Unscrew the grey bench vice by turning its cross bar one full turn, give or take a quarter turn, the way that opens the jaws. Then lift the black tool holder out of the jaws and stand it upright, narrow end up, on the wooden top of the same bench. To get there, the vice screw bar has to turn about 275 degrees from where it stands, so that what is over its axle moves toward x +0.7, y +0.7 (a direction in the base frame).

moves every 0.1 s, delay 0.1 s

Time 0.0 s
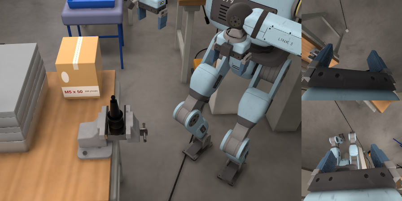C545 R502650511500600500425500566094e452618596 L567654448500600500576500435094e656623404

hold
L498501500499503501500
L496503499499508502500
L492506498497515504500
L487510496496523507500
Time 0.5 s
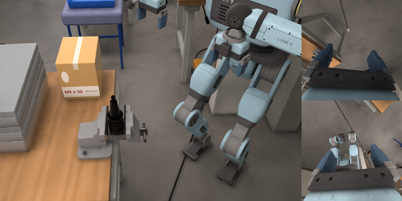C545 R502650511500600500425500566094e452618596 L566655447498600499570501428094e656623404

L482513495493532510500
L478515495491539512500e499510500
L475516495488543512500e501510499
Re500500500 L475517495485544512500e501511500
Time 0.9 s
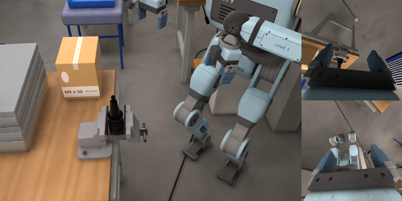C545 R502650511500600500425500566094e452618596 L557661445480598493525498403094e655628404

L475518495483543511500e501512499
L475516494481542511500e501509499
L475517494478542510500e500507499
L475516494475541510500
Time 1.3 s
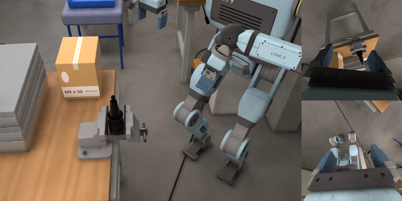C545 R502650511500600500425500566094e452618596 L546669443458590487464470412094e655632404

L475515495473539509500
L476516495471537509500
Re500500499 L476516495469535508500e495502501
Re500500499 L475516495467534508500e492499501
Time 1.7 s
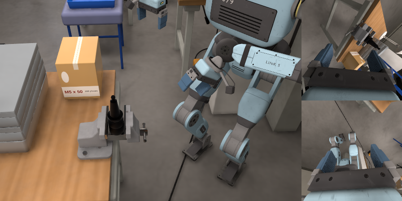C545 R502650511500600500425500566094e452618596 L535676440438577482431436465094e654635404

L475516495465532507500
L476516495463530507500
L476515494461528507500
L477516495460525506500
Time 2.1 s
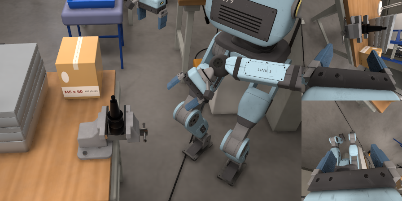C545 R502650511500600500425500566094e452618596 L525683437422559478438431536094e649635405

L477516495459522505500
L476515495458520505500
L479513496461517505500
L483511497466514505500e486508504
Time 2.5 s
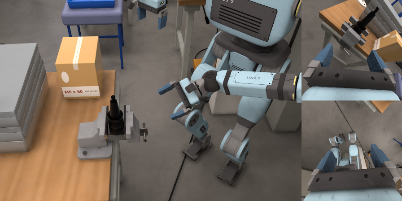C545 R502650511500600500425500566094e452618596 L514689435411538475462468587094e642639406

L487509497474510504500
L491506498483506502500
L495503500491503501500
hold
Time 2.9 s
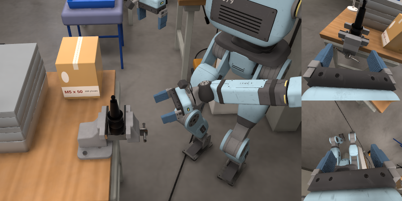C545 R502650511500600500425500566094e452618596 L509693434407526476475499597094e637642408

hold
L501500499501500500460
L499502498500500500460
L497506497500500500460
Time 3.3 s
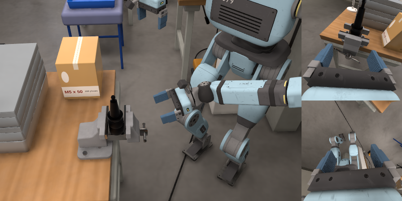C545 R502650511500600500425500566094e452618596 L509693434406526476475500597089e637642408

L494511494500500500460
L493515491500500500460
L492517490500500500460
L491517490500500500475
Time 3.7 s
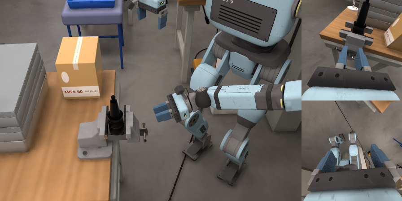C545 R502650511500600500425500566094e452618596 L507698431406526476475500597014e636645408

L490517490
L490516491
L488513491
L485510493
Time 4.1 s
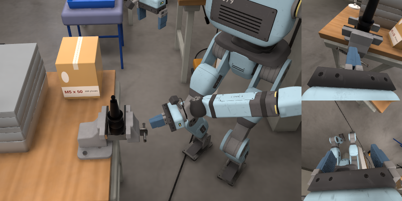C545 R502650511500600500425500566094e452618596 L502706426406526476475500597000e633652410

L483506495
L483503494
L487506491
L492511487
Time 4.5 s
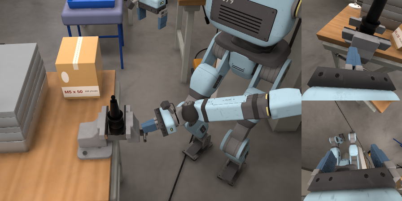C545 R502650511500600500425500566094e452618596 L495708423406526476476500597000e627655413

L497519484
L500527483
L502538486e502530509
L502544494e501533512
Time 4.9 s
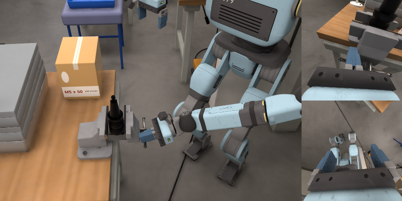C545 R503650511500600500425500566094e452618596 L493717417406526477476500597000e627662415

L502545507e498532514
L501541520
L499529533
L499518542
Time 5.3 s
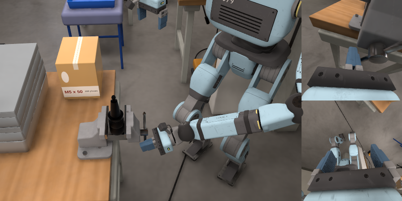C545 R503650510500600500425500566094e452618596 L494733422406526476475500597000e626675420

L497503545
L497491548
L496476545
L497465532
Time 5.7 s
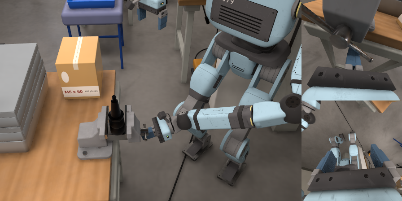C545 R502650510500600500425500566094e452618596 L493733439406526476475500597000e623677423

L498458517e494471490
L499454503e498466487
L500453490
L501461477
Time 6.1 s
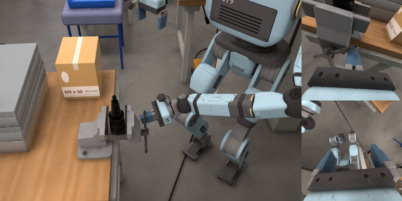C545 R502650510500600500425500566094e452618596 L493716444407526476475500597000e620667419

L502474466
L502484460
L504495461
L506504467
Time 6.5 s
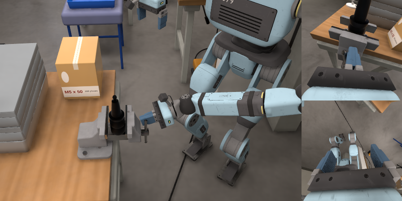C545 R502650511500600500425500566094e452618596 L494707431406526477476500597000e625657414

L513505474
L519502485
L519493497500502498500
L514481507500504497540
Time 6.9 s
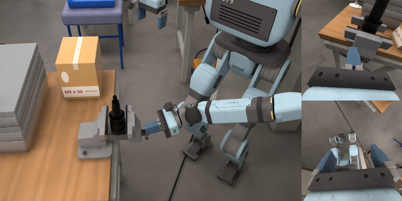C545 R502650510500600500425500566094e452618596 L500708422406526477476500597000e632658412

L501470513501506496540
L490468515501507495540
L480471513500508494540
L474478511501507494540
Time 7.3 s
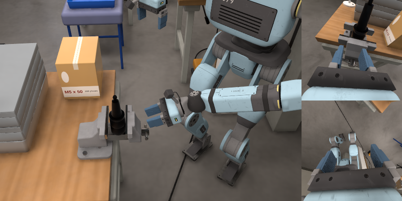C545 R502650511500600500425500566094e452618596 L499696428406532486485500599053e632644409

L477485508501505496522
L484491505500503498500
L493496501500502499500
hold
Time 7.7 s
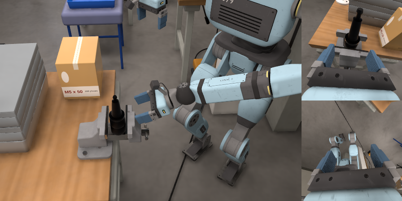C545 R502650511500600500425500566094e452618596 L490690430407537493492500600086e622632412

hold
L500500500
L499501500
L496502500500500499500
L491503500500500498500
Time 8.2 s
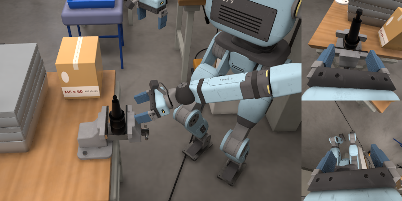C545 R502650511500600500425500566094e452618596 L490690430407537493493500600086e621631413

L484505499500500496500
L479508499500500494500
L476509499500499493500
L475509499501499493490
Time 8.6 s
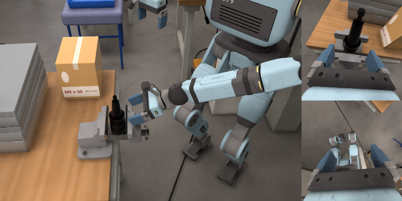C545 R503650511500600500425500566094e452618596 L483692430410543494493500600086e613627417

L477507498501500495500
L480506498500500497500
L484505499
L487503499
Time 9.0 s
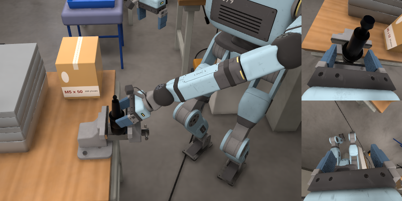C545 R502650511500600500425500566094e452618596 L473696429413549494493500600076e600623426

L491503499
L494501500
L497500500
hold
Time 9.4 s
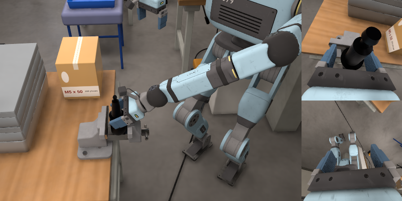C545 R502650511500600500425500566094e452618596 L469697428413550493492500600076e595624429

hold
L500500500500500500460
L500500500500500500460
L500500500500500500460
L500500500500500500460
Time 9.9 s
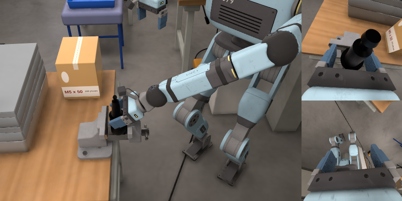C545 R502650511500600500425500566094e452618596 L468697428413550493492500600073e595624430

L500500499500500500460
L500500499500500500490
L500500499500500500490
L500500499500500500490
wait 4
L500499499
L499496499
L499489499
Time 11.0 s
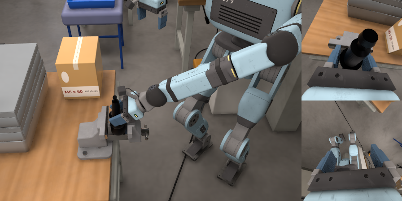C545 R502650511500600500425500566094e452618596 L468697429413550494493500600056e595624430

L498481499
L498470499
L501463501
L503463501
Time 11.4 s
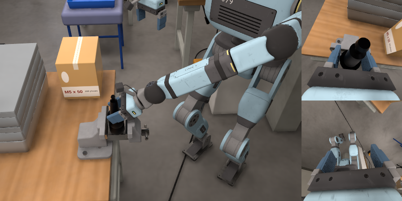C545 R502651510501600501425500566094e452618596 L467691428414550494493499600056e594619431

L502464501
L503468500
L503477501
L503486502
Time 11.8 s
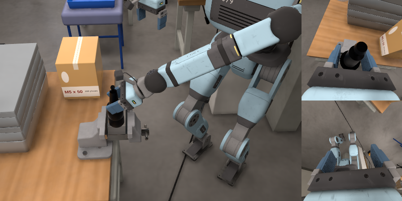C545 R502650510501600500425500566094e452618596 L467679428414550494493500600055e595607434

L502501501499499499460
L499508500500500499460
L499507500500500499460
L499501500500500500461
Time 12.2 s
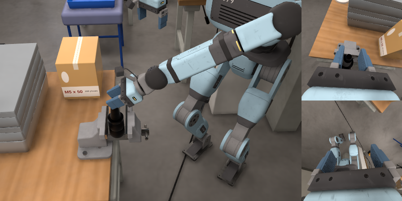C545 R503650511500600500425500566094e452618596 L468677428413550493492500600028e595605434

hold
hold
hold
hold
R498502497498503499484 L501496502
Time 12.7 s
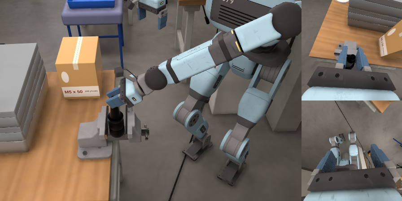C545 R502650511500600500425500566094e452618596 L468677428414550493492500600025e595605434

R496506494495506498500
R493511489492510497500
R490516484488514496500
R487521478485519493500
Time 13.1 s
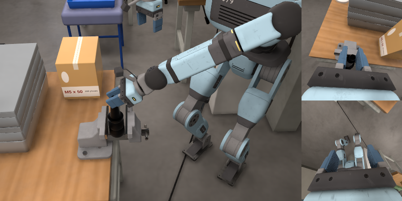C545 R500654506504600491433509574078e452621598 L468677428414550493492501600025e595604435

R484524473483521490500 L501496501
R483525471482521486500
R483525470482520483500e500525514
R484524469483519480500
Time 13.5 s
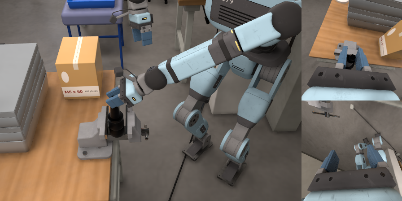C545 R493665494514593465463538585078e451631603 L468677428414550493492500600025e595604435

R486522469485517477500
R486520469487516475500
R487519470489516474500
R488518471491515473500
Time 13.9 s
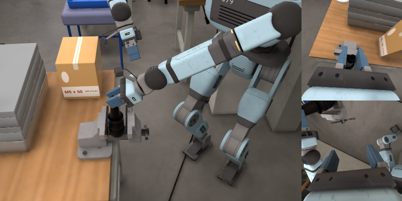C545 R487675480532575442503560580078e452643605 L468677428414550493492500600025e595604435

R489516472492515472500
R490514472493516472500
R490513473494517472500
R491511474494517473500e507525490
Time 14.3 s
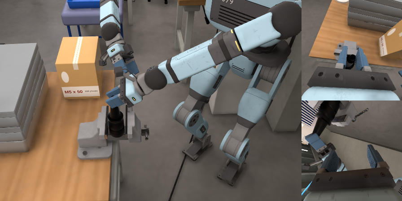C545 R482682467544552427546557568078e454656602 L468677428414550493492500600025e595604435

R491510475494518473500
R491509476494519474500
R491509476493519475500
R491508477492519475500
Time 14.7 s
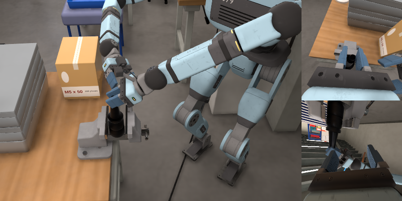C545 R477687456538529412581536547078e457667597 L468677428414550493492500600025e595604435

R491507478492520476500
R492505481493518480500
R494504485494515484500
R496503490495510488500
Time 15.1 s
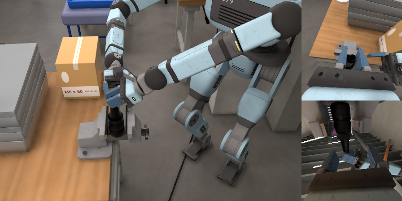C545 R473690446519510402598509520078e462678592 L468677428414550493492500600025e595604435

R498502494497507492500
hold
hold
hold
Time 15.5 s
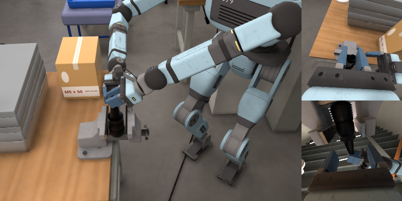C545 R472691444511506401599500511078e465682590 L468677428414550493492500600025e595604435

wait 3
R501498501
R501497502
hold
R501498501
hold
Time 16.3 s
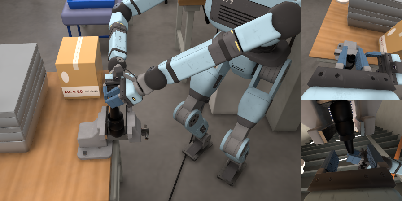C545 R472691444511506401599500511078e464682590 L468677428414550493492500600025e595604435

hold
R501500497500501500500
R500501492500502500500
R499501485499504500500
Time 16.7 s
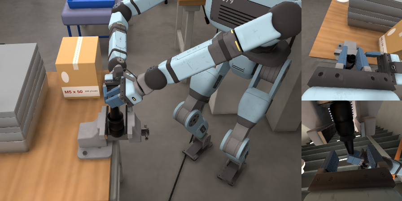C545 R472691443510506401599500510078e464681589 L468677428414550493492501600025e595604435

R499503480499505500500
R499504477500506500500
R498503477500506500500
R499502480500504500500
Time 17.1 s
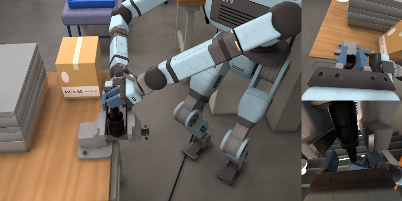C545 R472693434503505400600500503078e465680581 L468677428414550493492500600025e595604435

R499502484500503500500
R500500487
R500500489
R501499492
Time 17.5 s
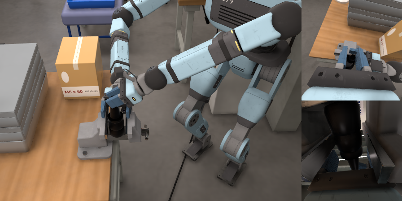C545 R471694426499505400600499499078e467679572 L468677428414550493492500600025e595604435

R501499495
hold
hold
R500499502500500500460
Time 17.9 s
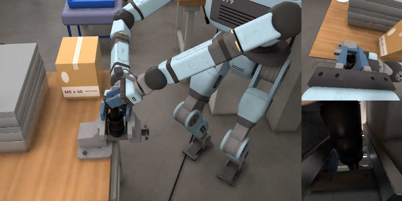C545 R471694424499505400600500499078e468680570 L468677428414550493492500600025e595604435

R500499501500500500460
R501498501500500500460
R501498501500500501460
R501498501500500501490
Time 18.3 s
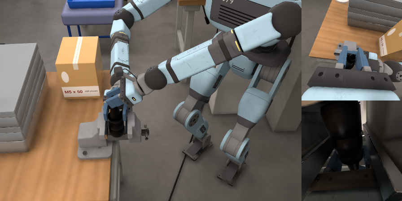C545 R471694424499505400600499499056e468680570 L468677428414550493492500600025e595604435

R501498501500500500490
R501498501500500500490
hold
hold
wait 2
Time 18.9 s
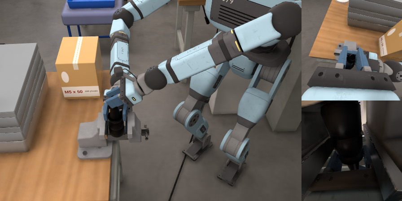C545 R471694424499506400600500499056e468679570 L467677428414550493492500600025e595604435

R501496501 L502495501
R501493501 L502493501
R502489501 L502489502
R502485501 L503485502
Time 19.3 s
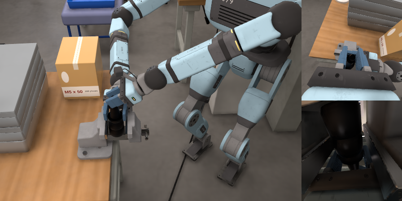C545 R471694424499506400600500499056e467677570 L467676428414550493492500600025e595604435

R503481501 L504481502
R503476501 L504477502
R502472501 L503473502
R501470501 L502471502
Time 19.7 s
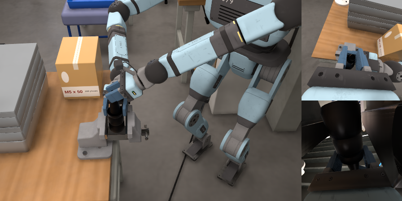C545 R472687424499506400600499499056e464670569 L468669428414550493492500600025e596598437

R501470501 L502471502
R502472501 L502473501
R502478501 L503479501
R501484500 L502485501
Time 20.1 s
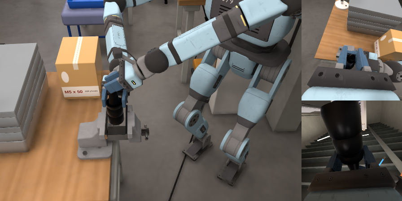C545 R472676424499506400600499499056e460658569 L468659428414550493492500600025e596589441

R501491501
hold
L502497502
hold
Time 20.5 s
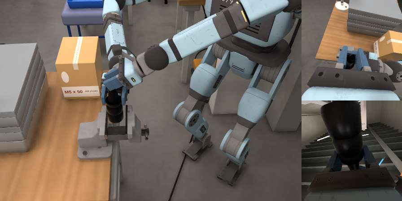C545 R471674424499506400600500499056e459655568 L468657428414550493492500600025e596587442

hold
R500495505499501500500 L500496506500502500500
R496495509499504500500 L497496510500504500500
R491495516499507501500 L492496518500507500500
R487495522499510501500 L489497524500510500500
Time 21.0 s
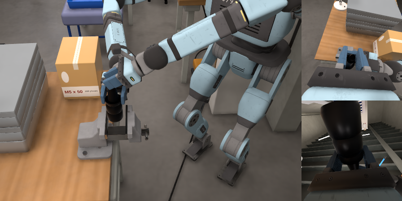C545 R470674426496506400600499496056e459654570 L467657429414550495495500600025e596587443

R484496526499512501500 L486497529500512501500
R483495528499513500500 L485496530500513501500
R482495528499513500500 L484496530500513501500
R482495529499512501500 L484497531500513501500
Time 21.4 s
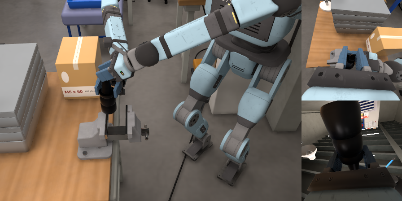C545 R463674436478506403598500478056e455648577 L460657440414550511512500599025e591592444

R483497529499512501500 L485498531500512501500
R484498527499511500500 L485499530500511500500
R485503525499509500500 L486504527500509500500e486522507
R486508523499507501500 L488509525500507501500e488527502
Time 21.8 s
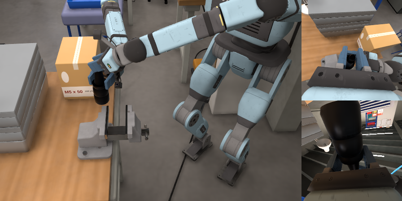C545 R454675448461506408592499461056e453647586 L452657453418551526530500595025e584599448

R490516518500504501500 L491517519501505501500e490528501
R493521514500502501500 L493522515e491525503
R496525509 L497526511500501501500e492523502
R499526505499501501500 L499528507
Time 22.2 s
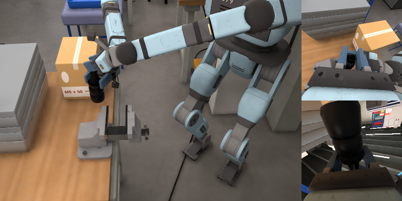C545 R448683457454506411589500454056e453651592 L447665461420550533538500593025e579611450

R501528502e504516496 L501529503
R502528500500500500500e504515494 L502530502
R502527500e505517494 L503528501
R503525501e505516495 L503526502
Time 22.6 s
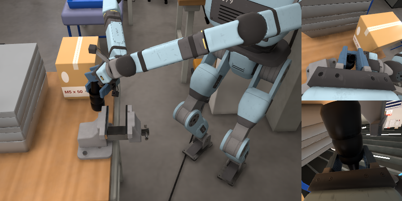C545 R447697458454506412589500454056e455659592 L446679462420550533538501592025e577621450

R502519501e504512495 L502521502
R502514500e503509496 L502515502
R502508500e502506497 L502509502
R502504501e502505498 L503505502
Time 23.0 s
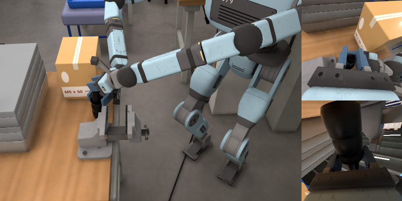C545 R447708458454506411589500454056e457665590 L446690462420550533538501593025e577630450

R502500501e501502499 L502501502
R502499500499500501522e500500498 L501503502500500500521
Re500500499
R502499500500500500500 L501503502
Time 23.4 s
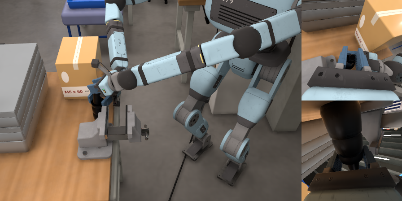C545 R448710458454505412589500454056e457666589 L446692463419550532538501593025e576632450

hold
hold
R500502501
hold
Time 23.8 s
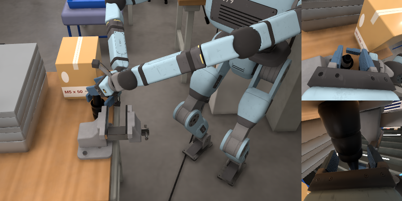C545 R448709458454505411589500454078e457666589 L446693463420550533538501592046e576633451

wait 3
L500500500
R499500500
R499501499
hold
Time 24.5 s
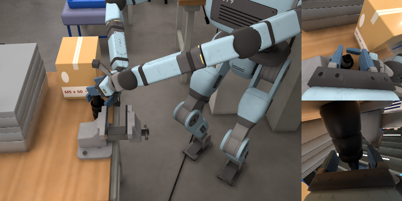C545 R448710458454505412589500454078e458666589 L446693463420550533538501593046e576633451

hold
hold
R502499504 L504499499
R504498509 L508498496
R508497515 L514497493
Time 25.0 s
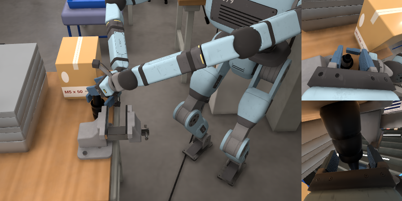C545 R448710458454505412589500454078e458666590 L447693463420550533538501592046e577632450

R512496520 L520497491
R517492525 L525492489
R520488528 L528486488
R524483530e497489526 L531481487
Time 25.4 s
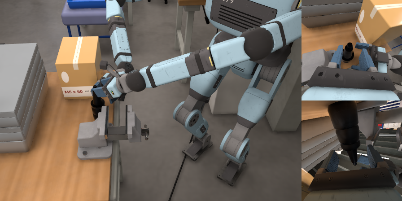C545 R453708467454505412589500454078e456665598 L455691459419550532538501593046e584627441

R527480530e497487525 L532476486
R528479529e498489525 L532474486
R526480527e499490523 L530476487501501499500
R520485521 L522482490
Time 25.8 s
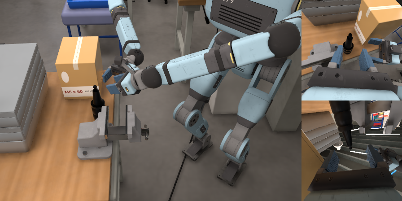C545 R464700480454505412589500454078e455660609 L469681454419549532538501593046e596616430

R512490513 L514489494
R505496506 L506496497
L501499498
hold
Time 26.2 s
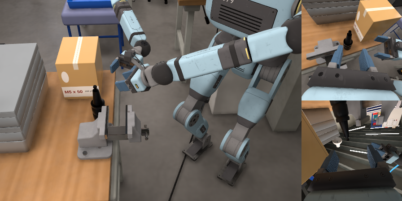C545 R470695487454505412589500454078e455658614 L476676451420550533538500592046e603610426

L500499500
hold
hold
hold
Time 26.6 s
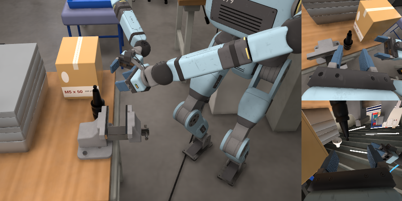C545 R470695487454505412589500454078e455658614 L476675451420550533538500592046e603610426

hold
hold
hold
hold
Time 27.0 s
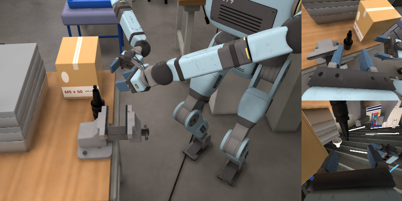C545 R470695487454505412589500454078e455658614 L476675451420550533538500592046e603610426

hold
hold
hold
hold
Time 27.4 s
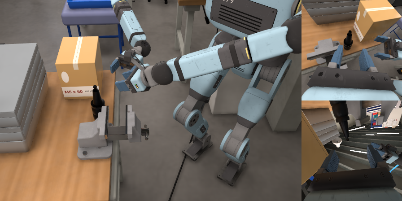C545 R470695487454505412589500454078e455658614 L476675451420550533538500592046e603610426

done
